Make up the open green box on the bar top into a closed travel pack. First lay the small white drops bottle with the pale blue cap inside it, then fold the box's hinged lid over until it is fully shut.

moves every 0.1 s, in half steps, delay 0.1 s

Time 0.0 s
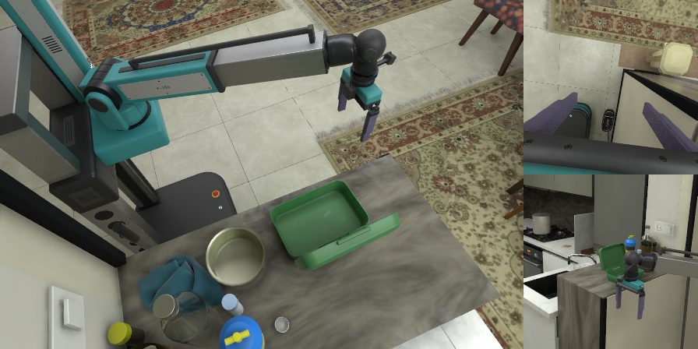C557 R552690409500600500535500406128e528625414

hold
R491494489500496500500
R479484473499492503497
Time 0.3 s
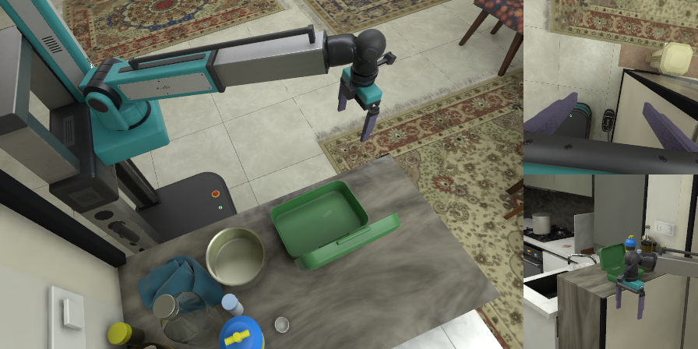C557 R552690409500600500536500407128e528625413

R463472452499486505500
R450464434495480507490
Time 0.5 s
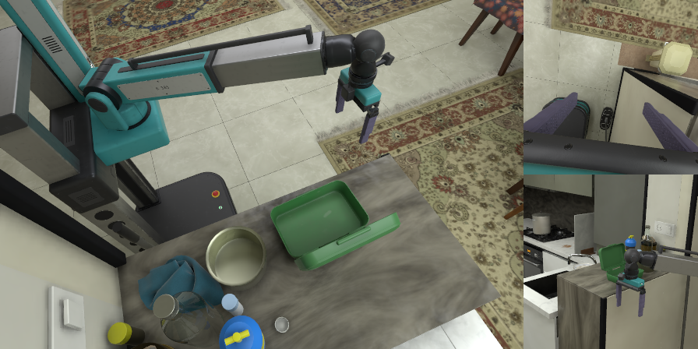C557 R548687404498600499540500409125e526622409

R443460422494476510500
R439458420494474510489
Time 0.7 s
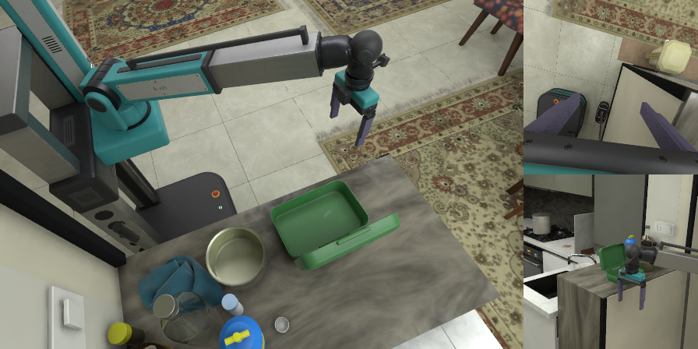C557 R542683396495600497549500413118e522619404

R438458418493474511500
R436460417491474512485
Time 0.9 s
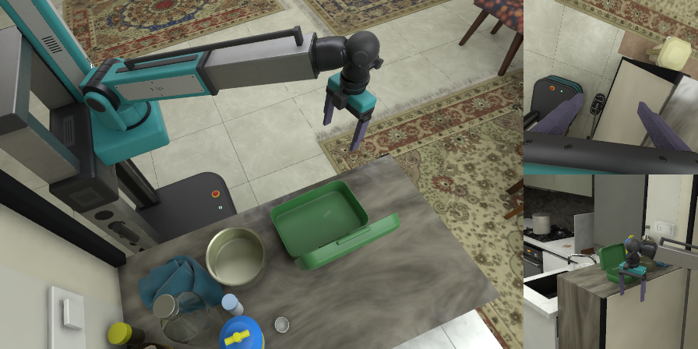C557 R535678387492599494557500418107e518615398

R437458416489474513500
R437460416487472514486
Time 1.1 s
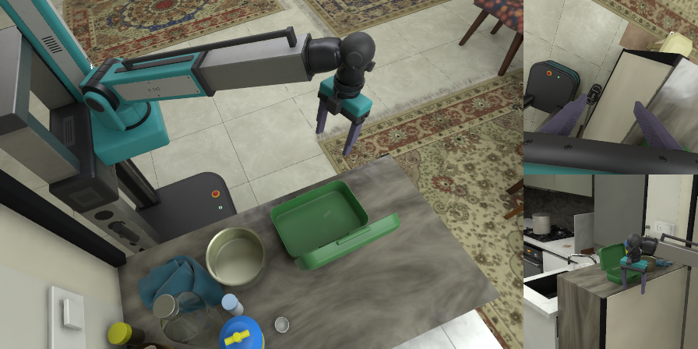C557 R529674377488599490565500424092e514612392

R437462416487474514500
R438464413485476513491
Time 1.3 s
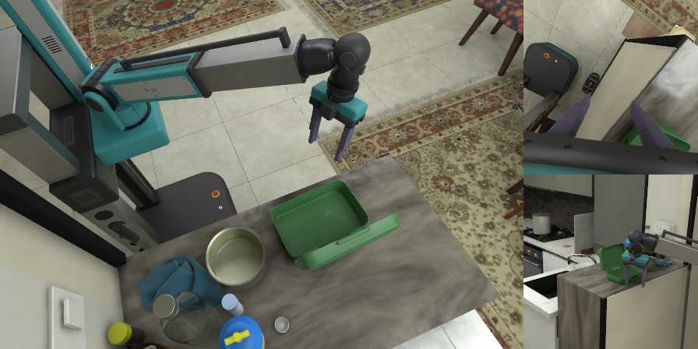C557 R522670368485598484572500431078e510609388

R439466411485478513500
R441470410483480514492
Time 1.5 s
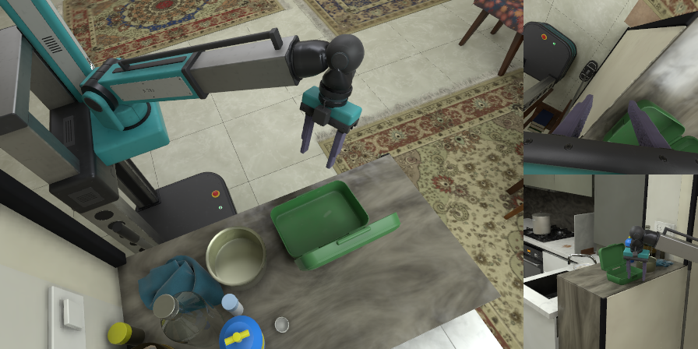C557 R515666359482596477578500437069e506607384

R441472407482484513500
R443474406482486513495
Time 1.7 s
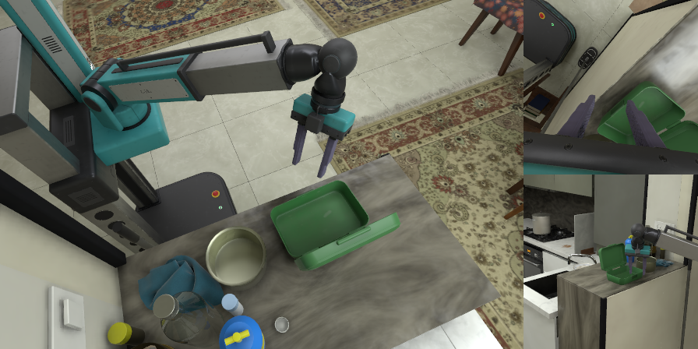C557 R509663349479593470582500443061e502606379

R442476404480488514500
R444478403479490512497
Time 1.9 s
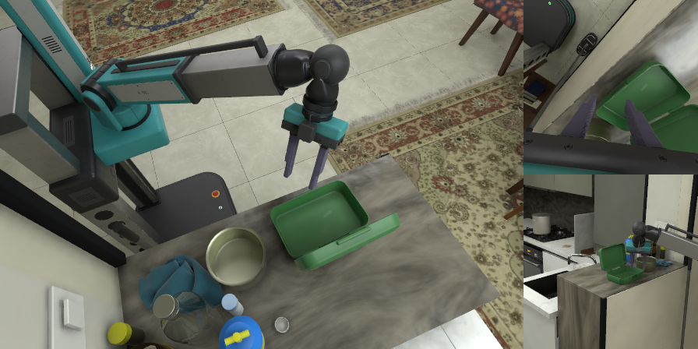C557 R503660338476590463584500447056e498606375

R446480402479492512500
R446482402479492512497
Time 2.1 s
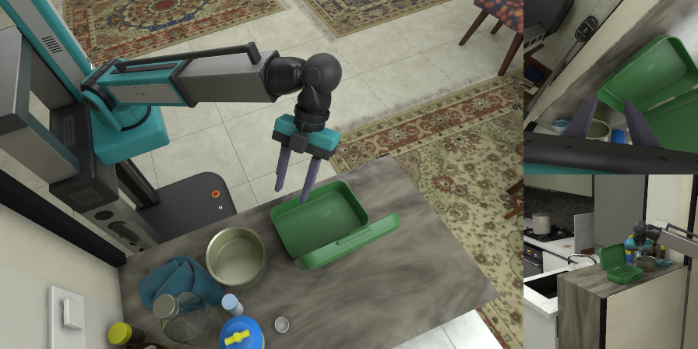C557 R497658327474586456586500449053e494606370

R447484404479492512500
R446486402479494512500
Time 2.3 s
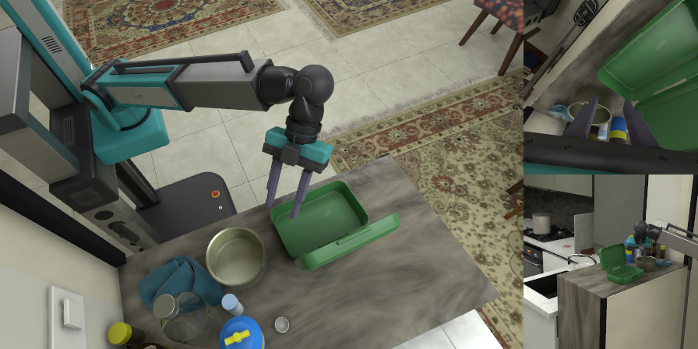C557 R491656317472581449588500452050e490608365

R444488403478494510500
R444490403478494510497
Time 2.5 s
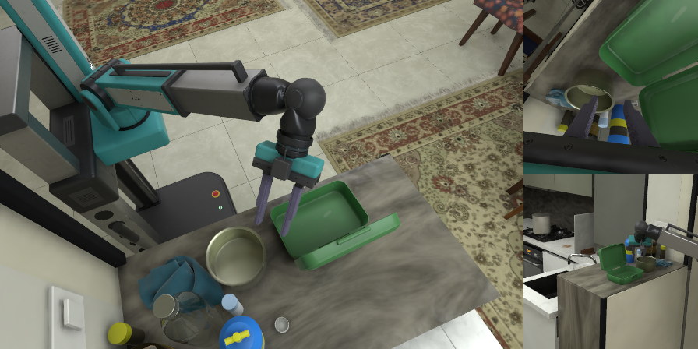C557 R485655306470576442589500454050e486610360

R446492407478494510500
R448496410478494510500
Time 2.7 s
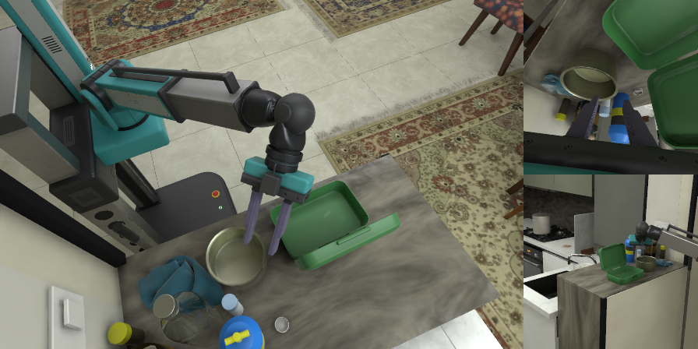C557 R479654296468570436590500456047e482613355

R456498424482494508500
R467498443487496505500
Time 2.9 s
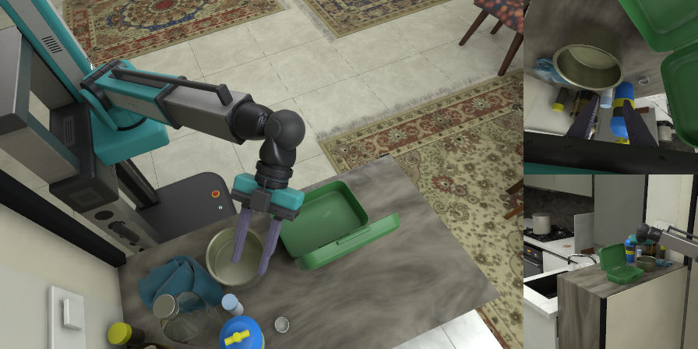C557 R474654287468565431591500458047e478616351

R481500467492498502500
R495502487497500502500
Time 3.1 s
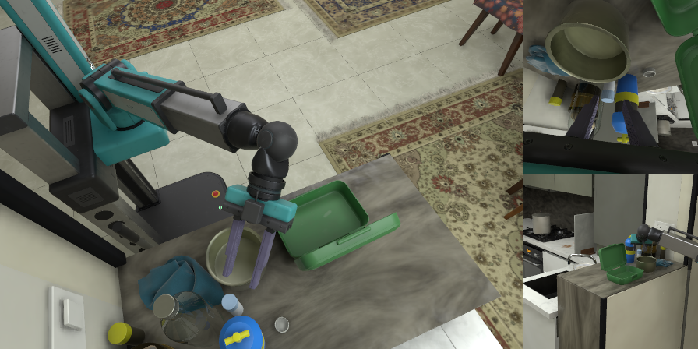C557 R471654283468562429591500458047e476617348

hold
hold
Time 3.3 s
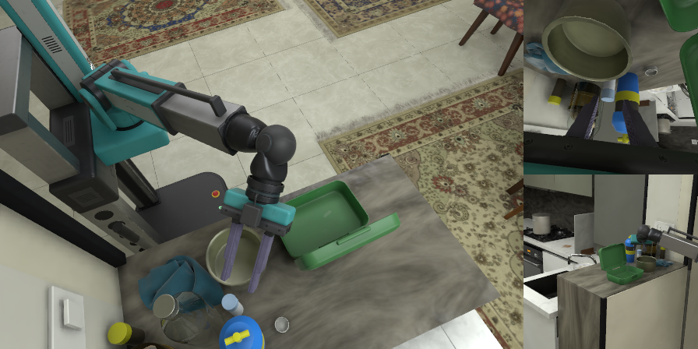C557 R472654282467562429591500458047e476618348

R498502501
R492512498
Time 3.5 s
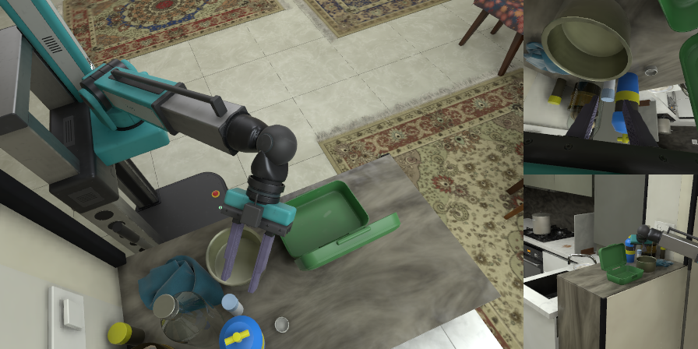C557 R471654283467562429591500458047e476618348

R483524491
R480532482
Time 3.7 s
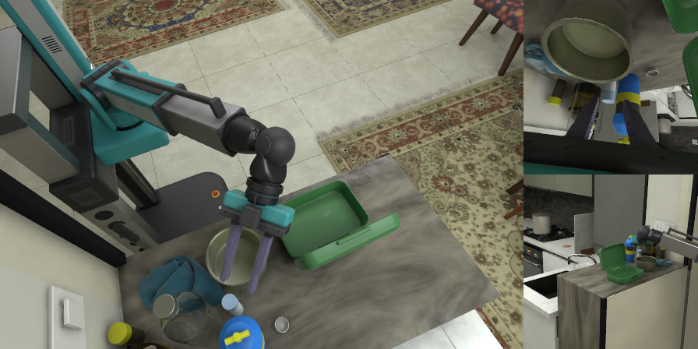C557 R470657282467562428591500458047e474620348

R481532472
R485528470
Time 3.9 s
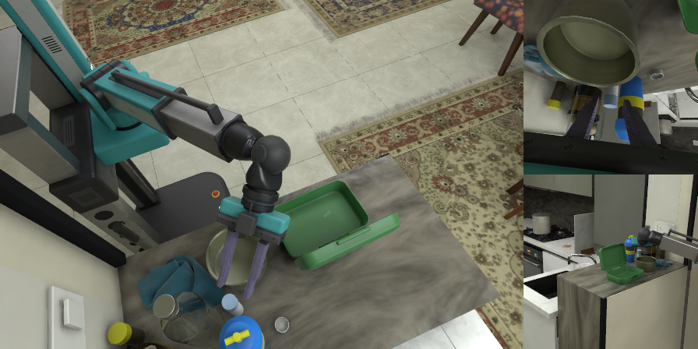C557 R468660279467562429591500458047e472623345

R489520477
R495510487
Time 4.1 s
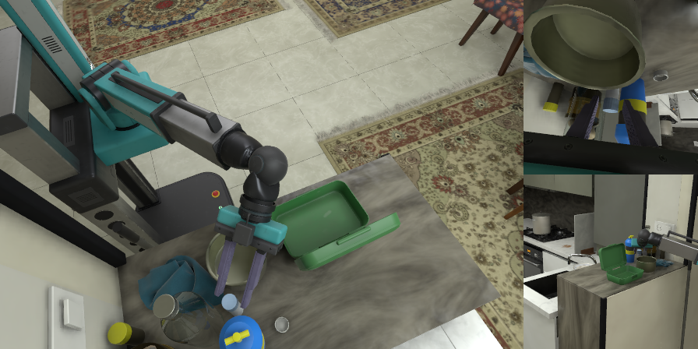C557 R466663276467562429591500458047e471625343

hold
hold
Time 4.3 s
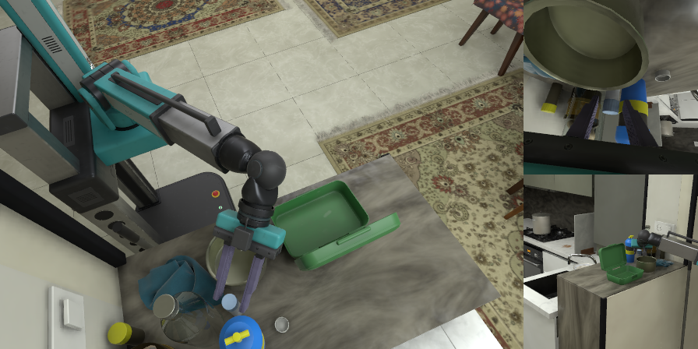C557 R466663275467562429591500458047e471626342

R500500500498500501460
R500500500498500501460
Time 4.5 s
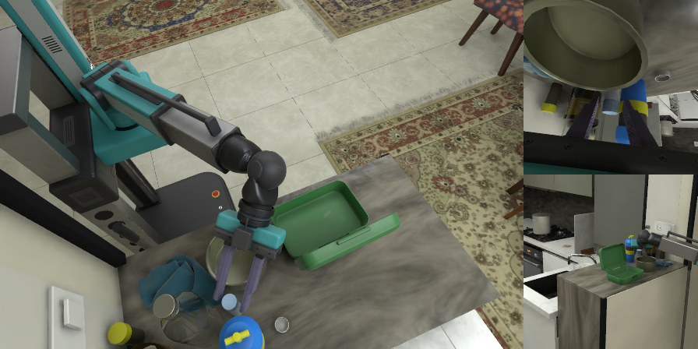C557 R466663275467561428591500458047e471626342

R500500500500500500460
R500500500500500500461
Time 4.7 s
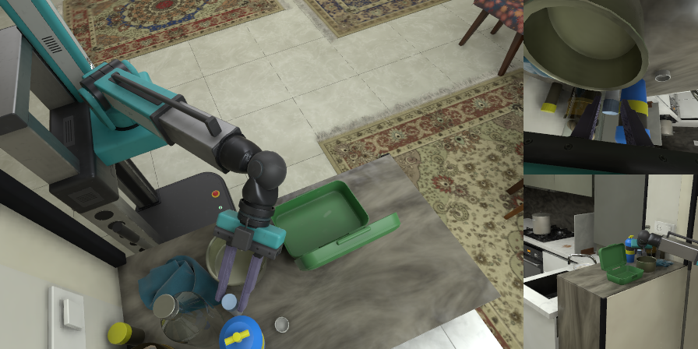C557 R466663275467561428591500458030e471626342

hold
hold
hold
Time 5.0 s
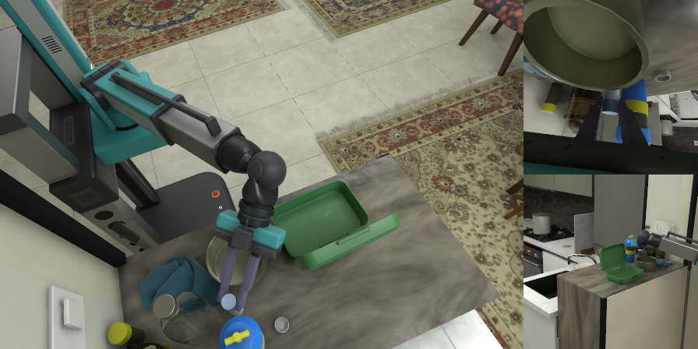C557 R466663275467561428591500458029e471626342

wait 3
R501476502
R504450502499500498500
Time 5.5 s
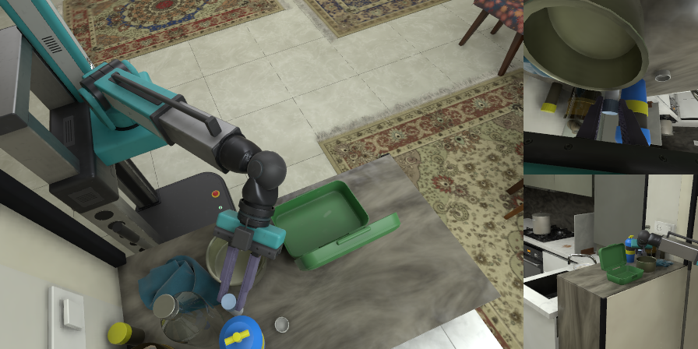C557 R466662275467561428591500458029e471625342

R511426507496500493500
R523412512492502491500
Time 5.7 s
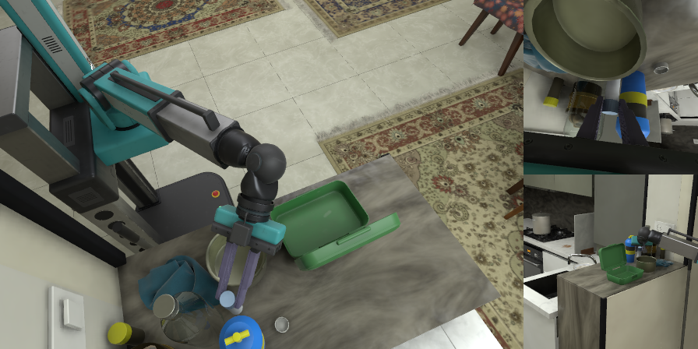C557 R467654276468561427591498458029e472618343

R539410524490504483500
R552422534490508476500
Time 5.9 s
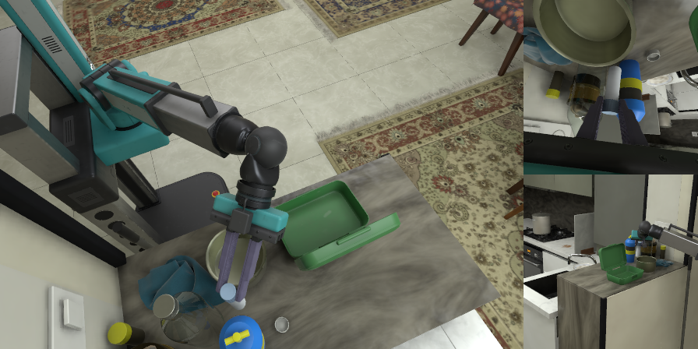C557 R471644278471560426590491457029e474610346

R554452550505512469500
R550482561524514465500
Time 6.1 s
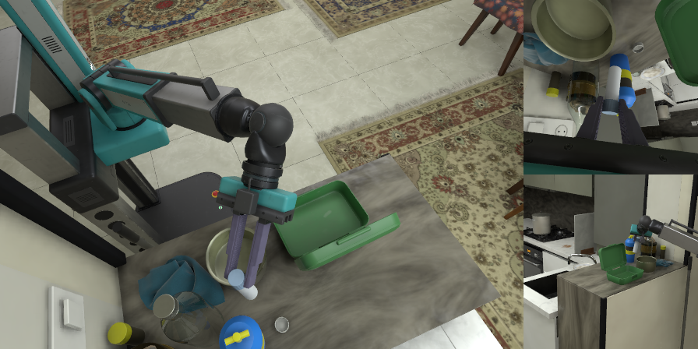C557 R477638284475564427586481453029e477602349

R542502564535514464500
R535516561538514466500
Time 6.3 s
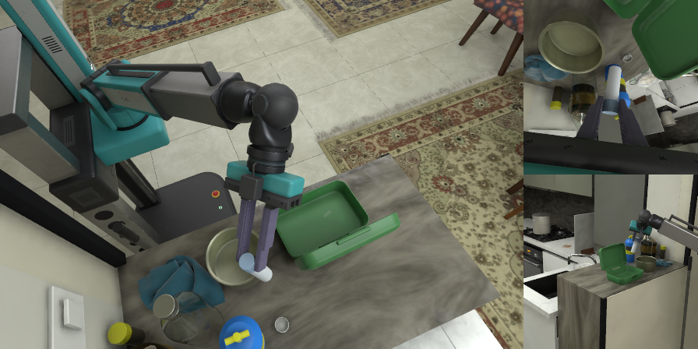C557 R481638291480575437581476446029e477595349

R533524557540512465500
R535528556540510465500
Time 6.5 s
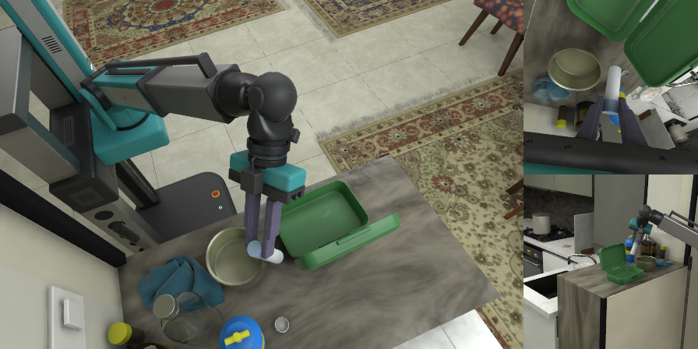C557 R485641297488585450575475439029e476591347

R534530554540510465500
R535534549540510465500
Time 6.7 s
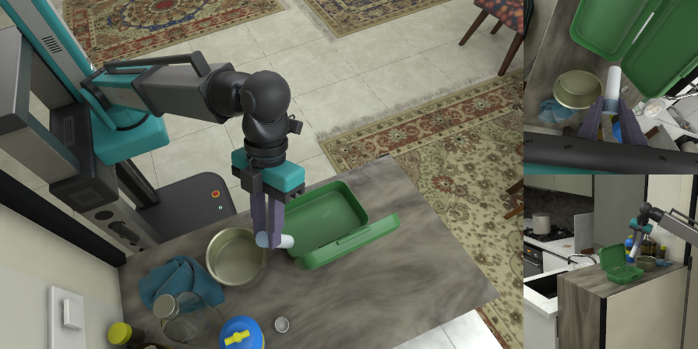C557 R489644303497593463569475432029e474589344

R536540546540510465500
R536544542540512465500
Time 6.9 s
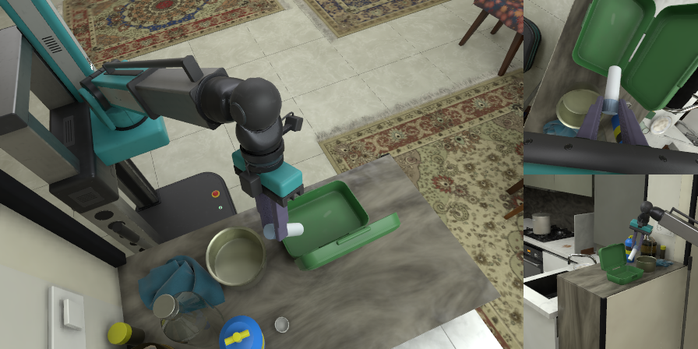C557 R493648308508597477563477426029e470590340

R536546539540512465500
R537546536540510465500
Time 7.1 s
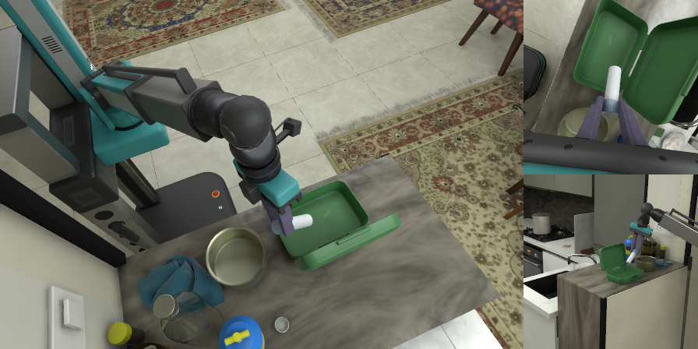C557 R497653312520598490557481420029e467594335

R539548535540510465500
R541546534540512465500
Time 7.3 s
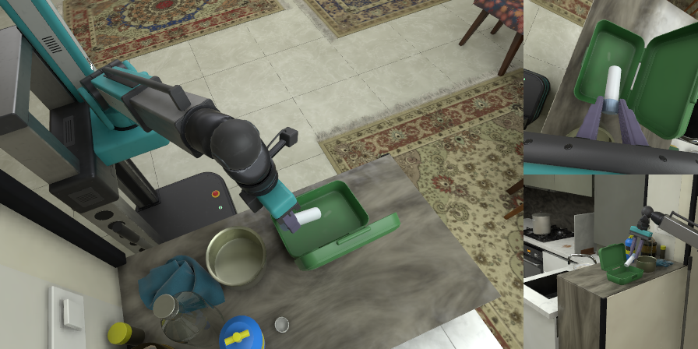C557 R501658316532595504552486416029e463600331

R537542532538514466500
R536538530535512468500
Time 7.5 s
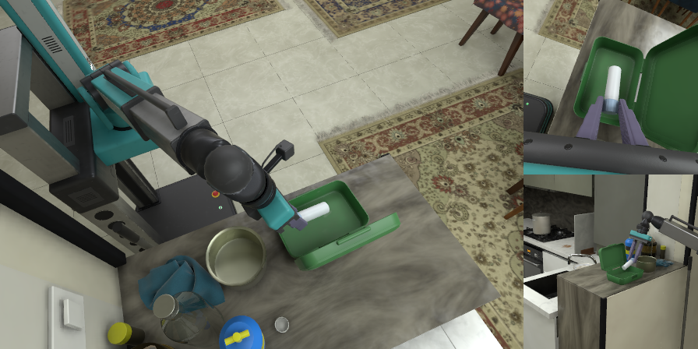C557 R505662320544589515546493412029e459608327

R529530522526510473500
R521520516518508483500
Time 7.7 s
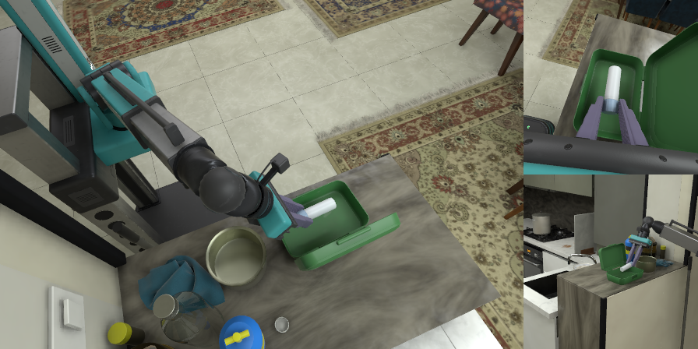C557 R508666322553582522542498409029e456616325

R509510508511504491500
hold
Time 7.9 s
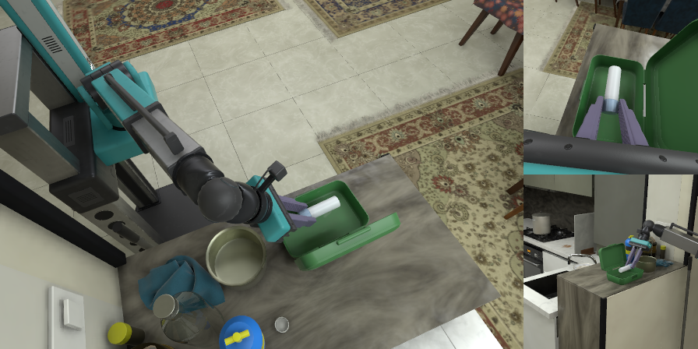C557 R509667323556579525540500409029e455619325

hold
hold
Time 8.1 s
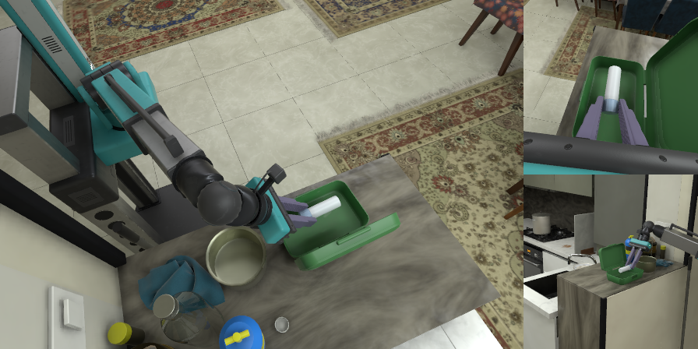C557 R509667323557578526540501409029e455619325

R502520499498500501500
R501540495
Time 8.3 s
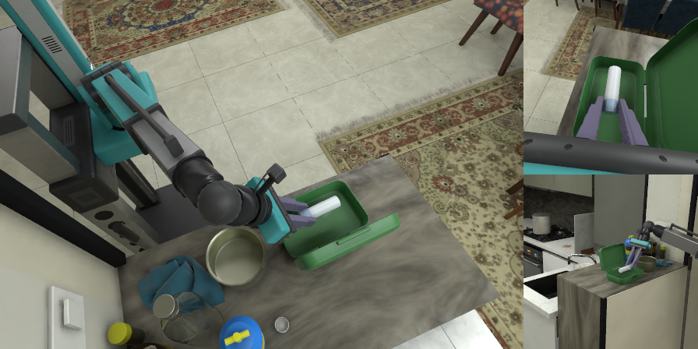C557 R509669323556579525540500409029e455620325

R501548495
R501544495
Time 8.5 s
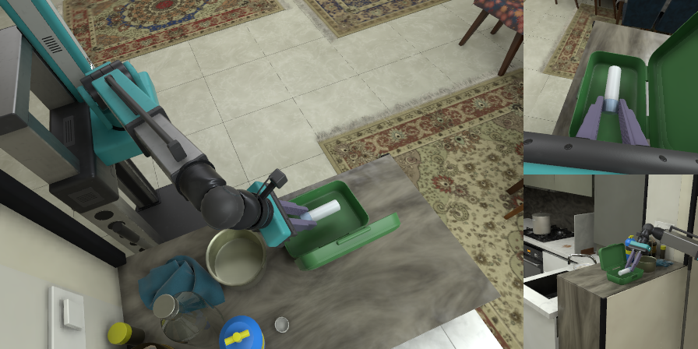C557 R510674323556579525541500409029e455624324

R501532497
R500520500498500501529
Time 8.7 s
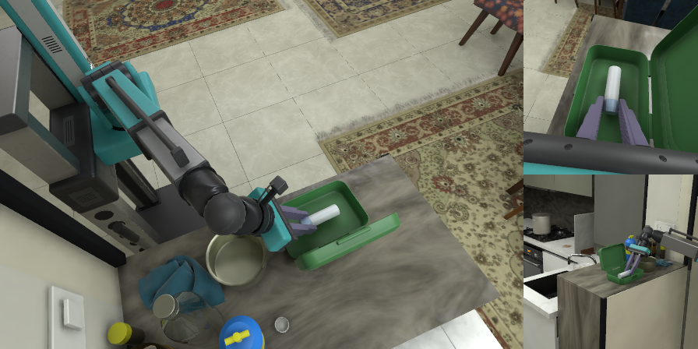C557 R510678322556579525541500409029e455628324

R500510500
hold
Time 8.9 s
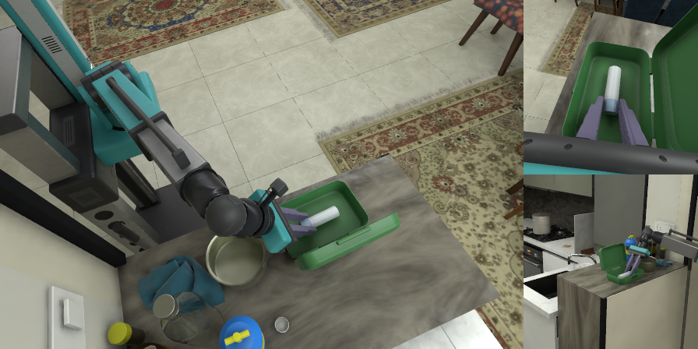C557 R510678322556579524541499409029e455628324

hold
hold
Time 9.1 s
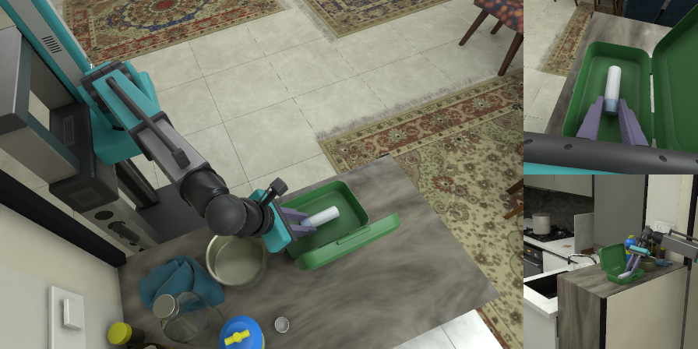C557 R510679322556579524541500409046e455629324

hold
hold
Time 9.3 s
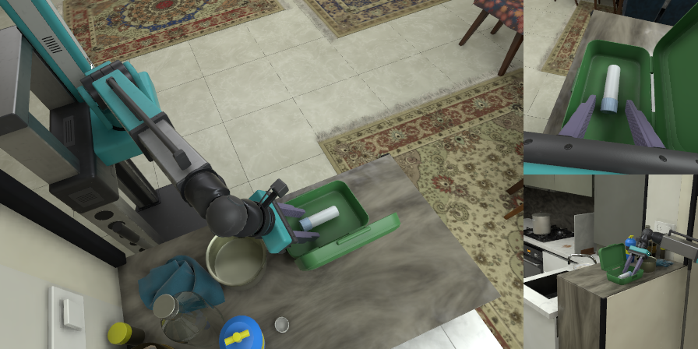C557 R510679322556579525541500409058e455629324

hold
hold
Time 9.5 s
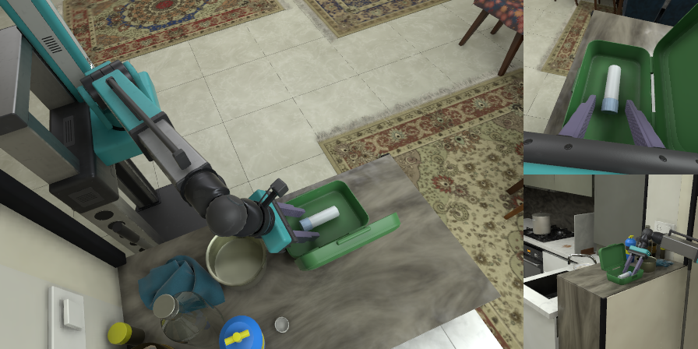C557 R510679322556579525541500409058e455629324

hold
hold
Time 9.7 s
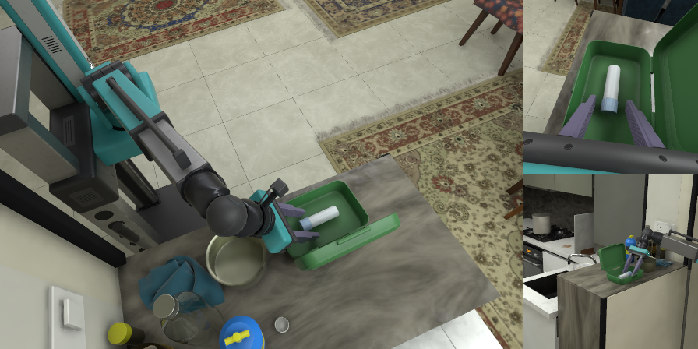C557 R510679322556579525541500409058e455629324

R502476499499500503500
R503450498497498506500
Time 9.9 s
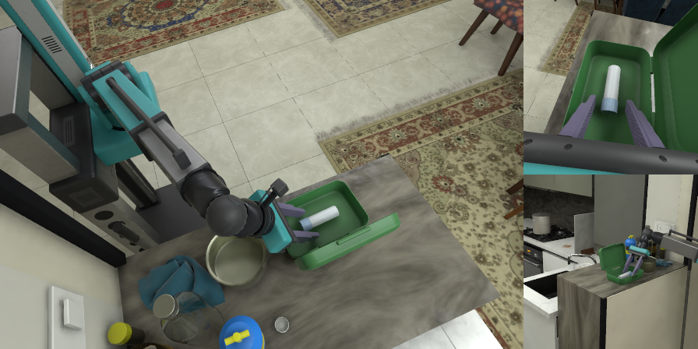C557 R510677322556579524541500409058e456627324

R508426493492498509500
R513412486488498511500
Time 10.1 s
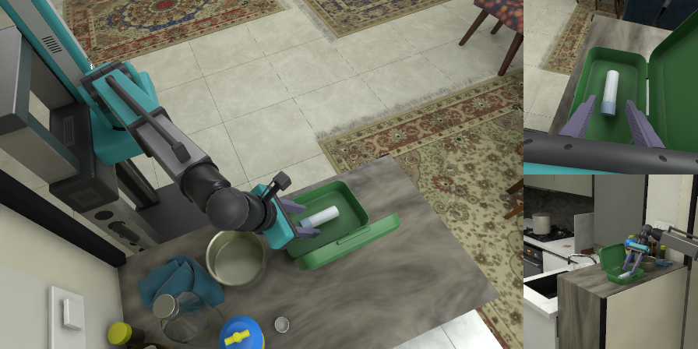C557 R511670321553582522541498409058e459619325

R516404477483498514500
R521402472480498517500
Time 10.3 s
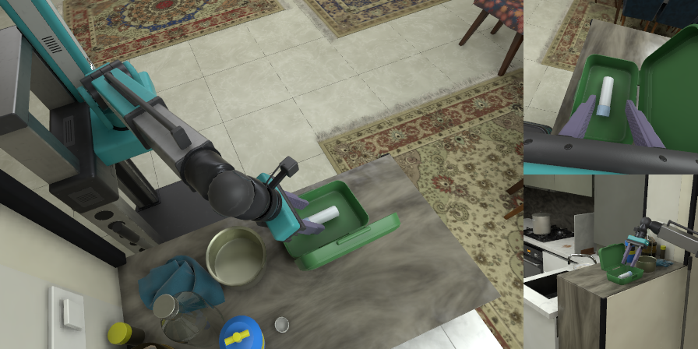C557 R512659319548586518542495410058e463607325

R523402468478500518500
R524404465477502516500
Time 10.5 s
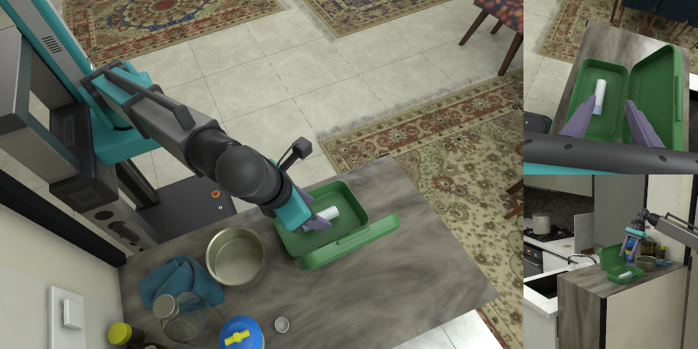C557 R515648316542590511543490410058e469595325

R529414458473504518500
R536430447473506521500
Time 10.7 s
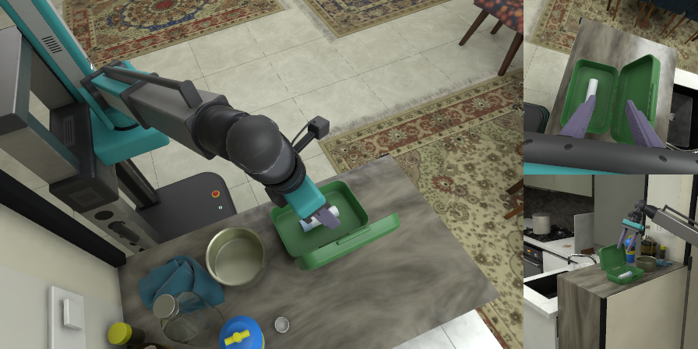C557 R517639311536593501543485411058e476584327

R544470435474510522500
R546514432475514521500
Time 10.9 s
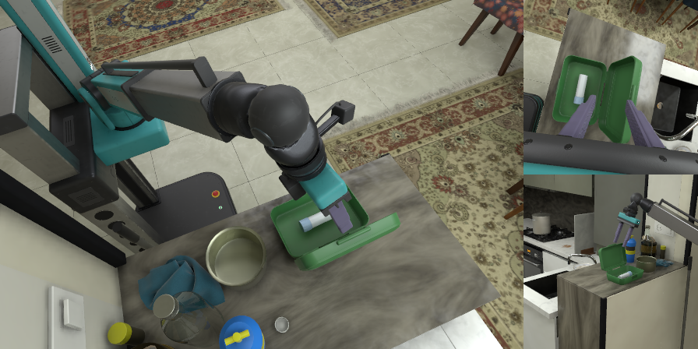C557 R522634305528595491541479411058e486578326

R536548447479514519500
R523566468483512519500
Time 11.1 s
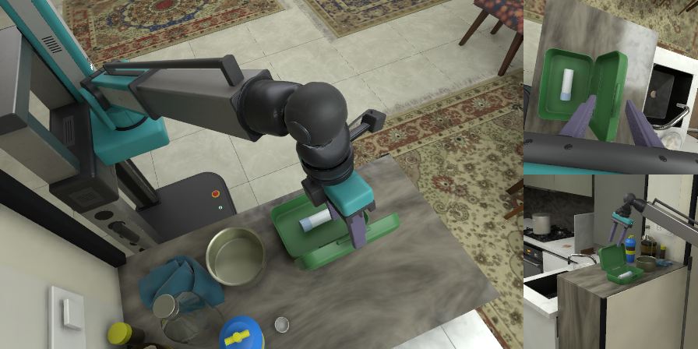C557 R526639298520596482538476411058e495582326

R512562484487508517500
R507550492491506512500
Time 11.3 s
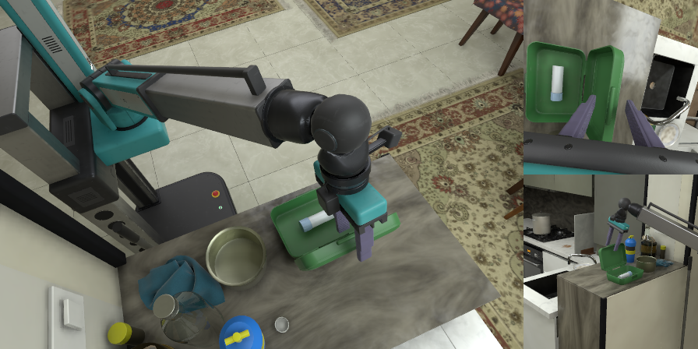C557 R528646296513596477537474411058e501588327

R502528496494504506500
R500510500
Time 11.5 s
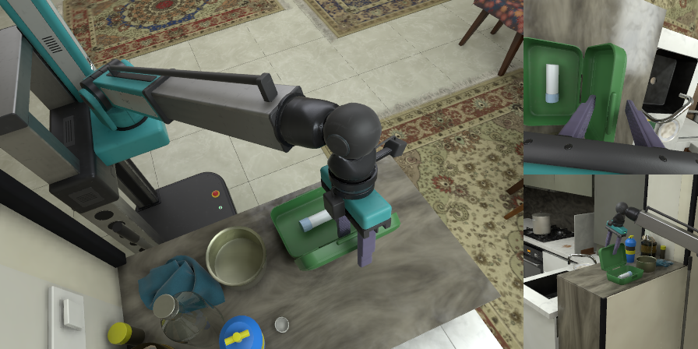C557 R528650296510596475536473411058e503591328

hold
hold
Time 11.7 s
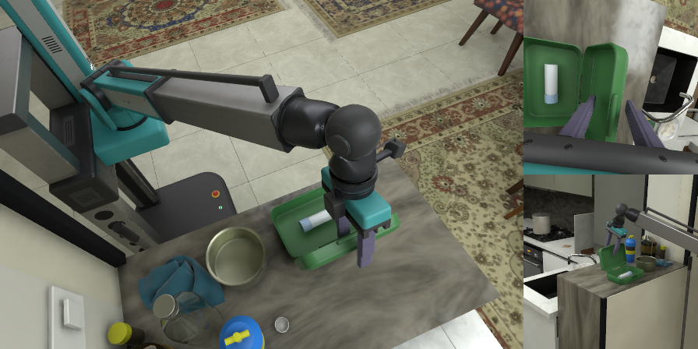C557 R528650296510596474536472411058e503591329

R492492518495498499500
R484486540488498495500
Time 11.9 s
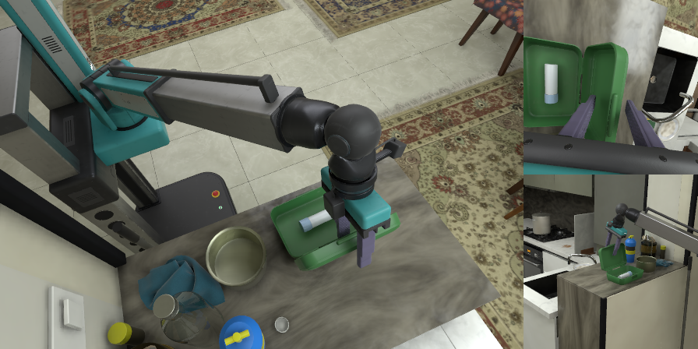C557 R528649297511596473537471412058e502591331

R476480558485498495500
R474482566485500495500
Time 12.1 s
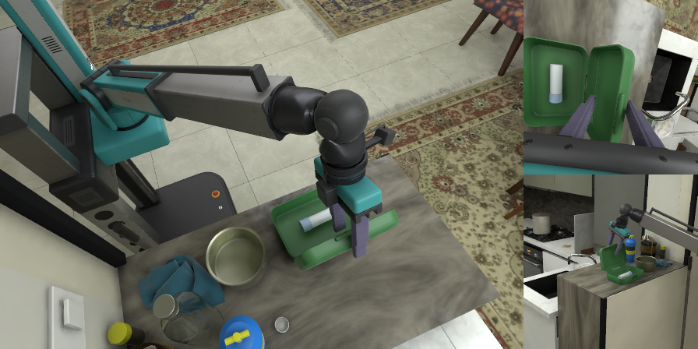C557 R525647303513594468536465414058e497591340

R475490568484500493500
R473498569484500493500
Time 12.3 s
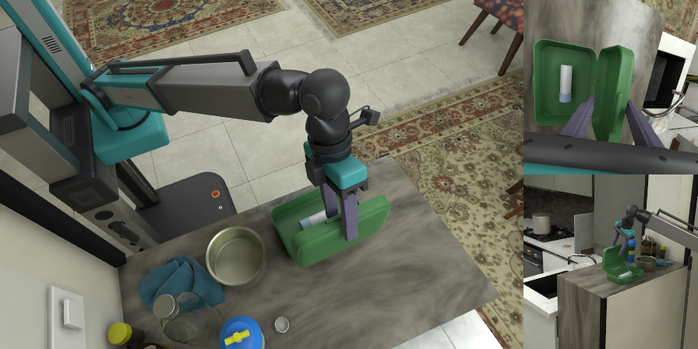C557 R522646310516591462535459416058e492592350

R471510570484500493500
R470520568483500494500
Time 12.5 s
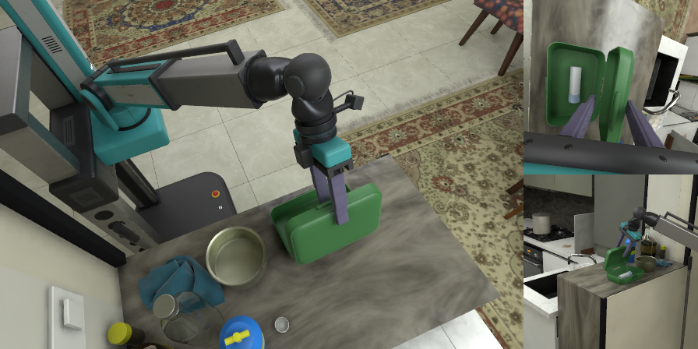C557 R519647318518588456534453419058e487595361

R475532561483500494500
R480540553484500493500
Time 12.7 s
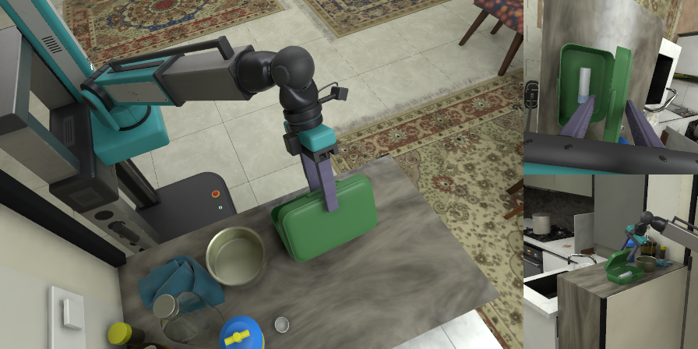C557 R516650325521584451533446422058e482600371

R485546541487500494500
R487546533488500495500
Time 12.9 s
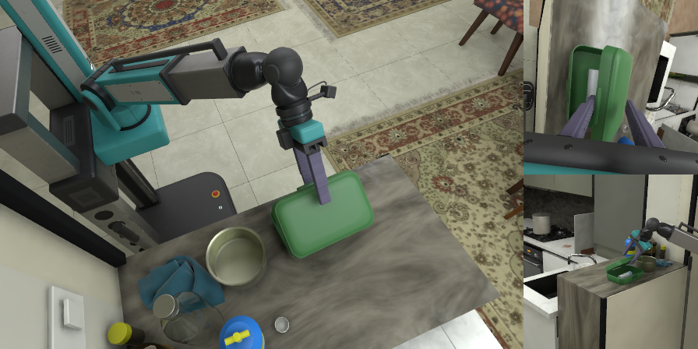C557 R514655329523581446531441425058e478607379

R491542524489500497500
R493538520491500496500
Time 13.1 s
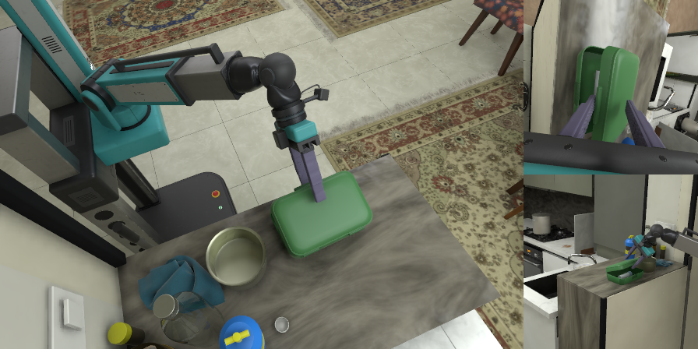C557 R513659332524578443530438428058e475613384

R493530516
R494524513
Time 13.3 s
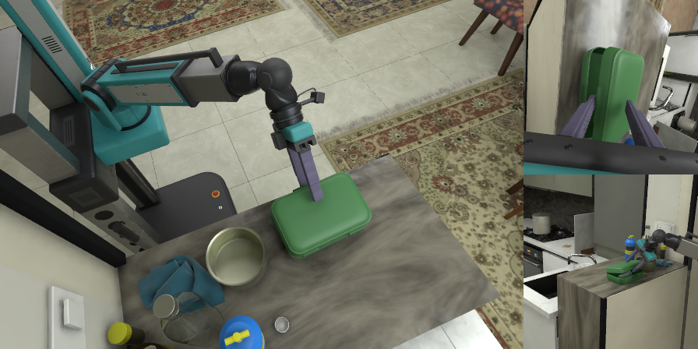C557 R512663334525577441530436429058e473617386

R495518512500500500500
R496516514
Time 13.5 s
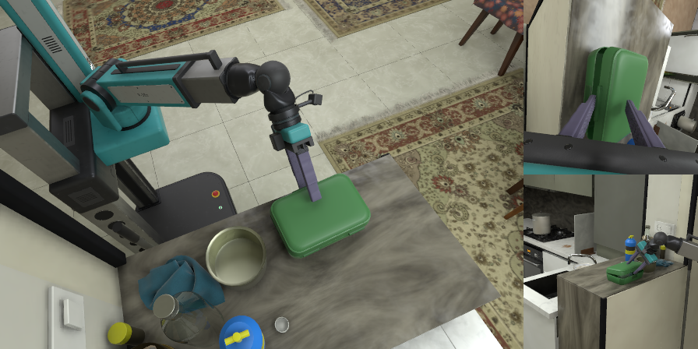C557 R511665335525577441529436429058e473619387

R496514514
R495512512
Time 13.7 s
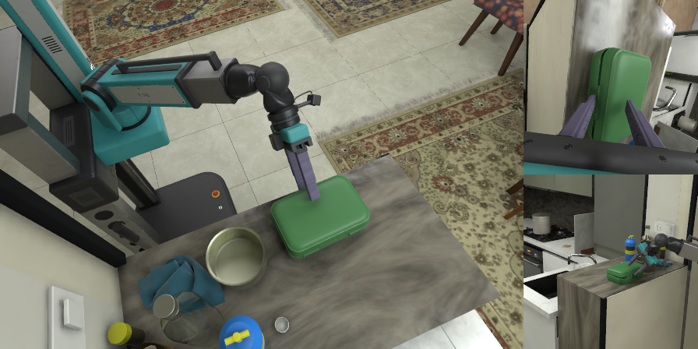C557 R511667337525576441529436429058e472621389

R494512510
R496512509
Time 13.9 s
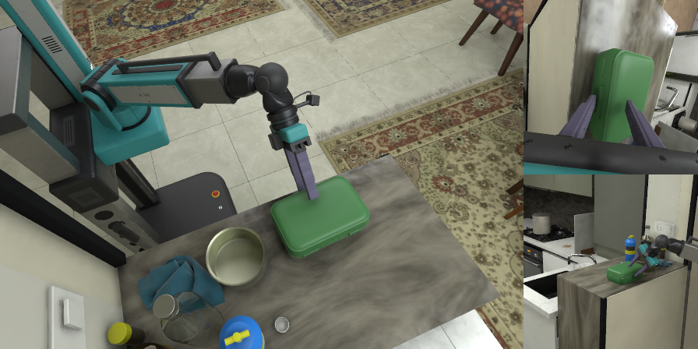C557 R510668338525577441530436429058e472622390

R499508505
hold
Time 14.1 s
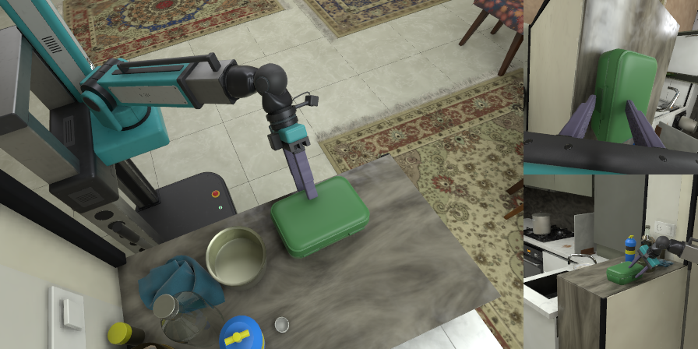C557 R510669339525577441530436429058e471623391

hold
R496486509500500500504
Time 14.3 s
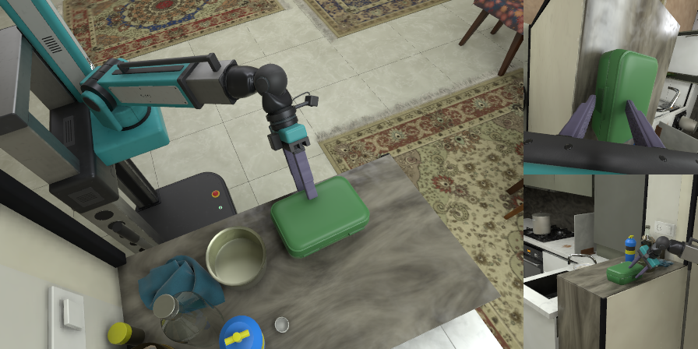C557 R510669339525577441530436429058e471623391

R492470518500500500511
R488452528
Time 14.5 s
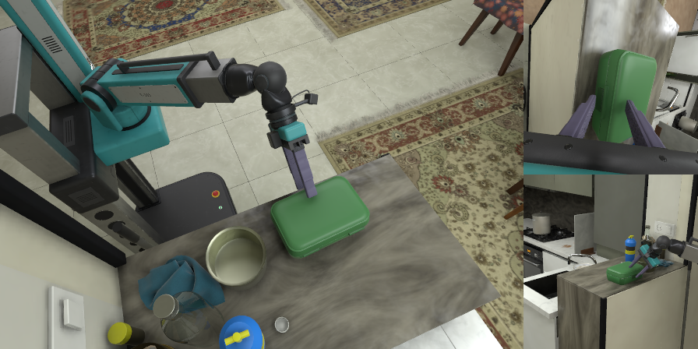C557 R509666340525577441529436429058e470620392

R485442534500500500518
R484438537
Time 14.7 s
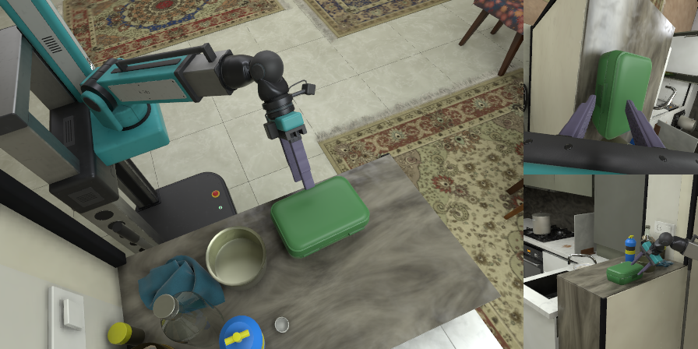C557 R508660344525576441529436429069e469615395

R486440536501500502511
R490454527
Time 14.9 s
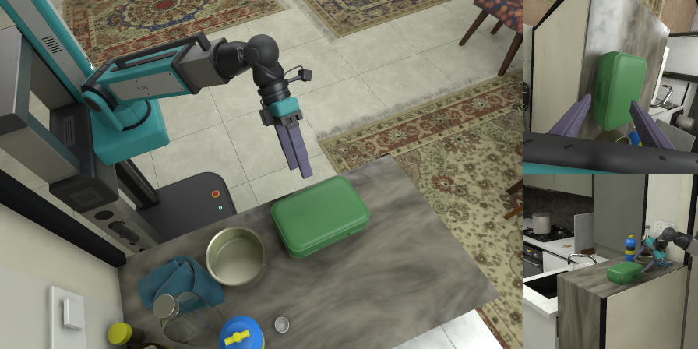C557 R506653348525577441530436429080e468609398

R494468517
R496484509
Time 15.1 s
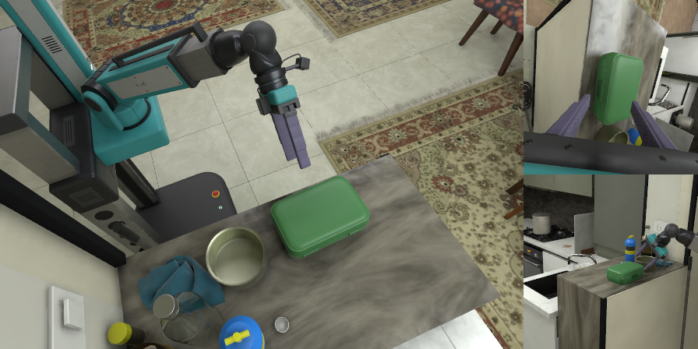C557 R505649350525577441530436429080e467606400

hold
hold
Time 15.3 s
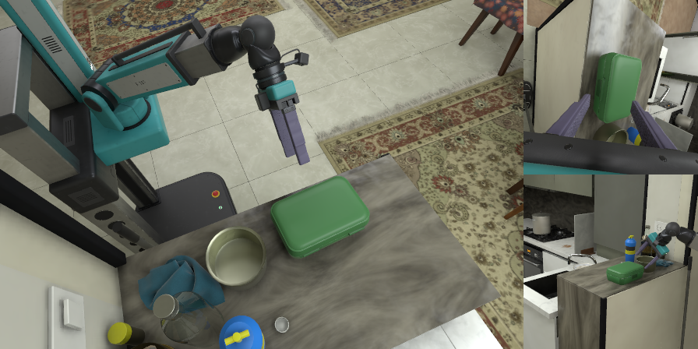C557 R505649350525577441530436429080e467606400

hold
hold
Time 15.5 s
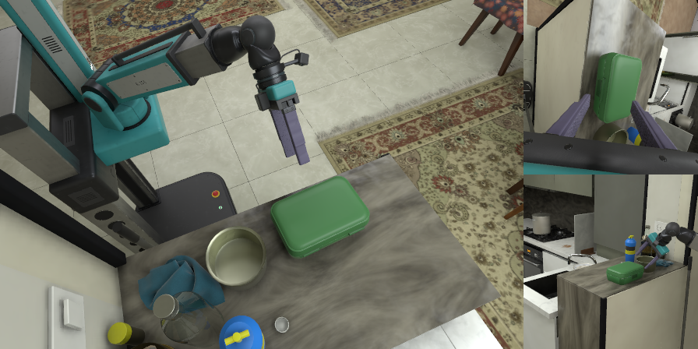C557 R505649350525577441530436429080e467606400

hold
hold
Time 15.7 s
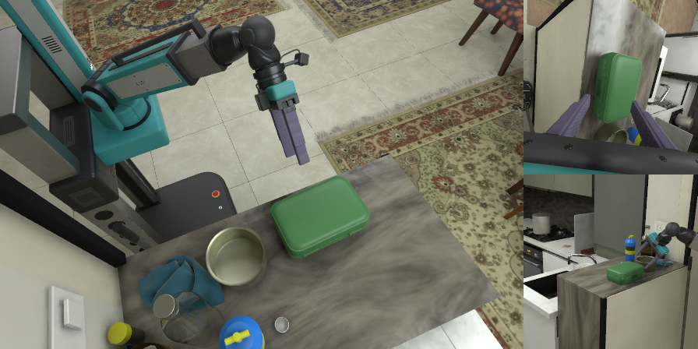C557 R505649350525577441530436429080e467606400

hold
hold
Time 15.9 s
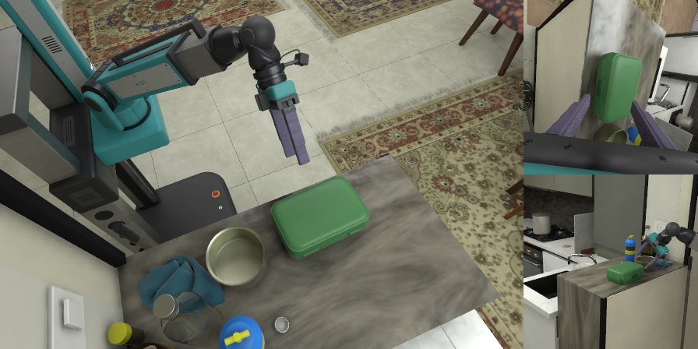C557 R505649350525577441530436429080e467606400

hold
hold
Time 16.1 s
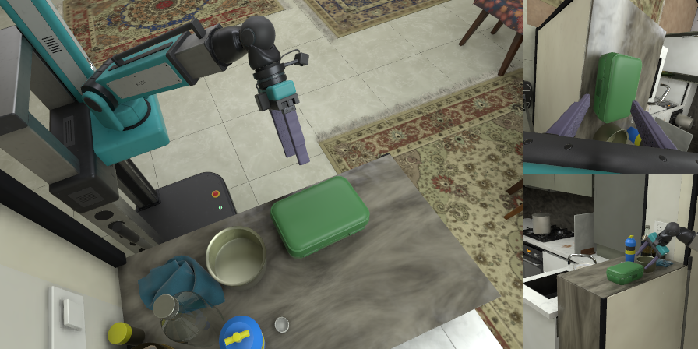C557 R505649350525577441530436429080e467606400

done
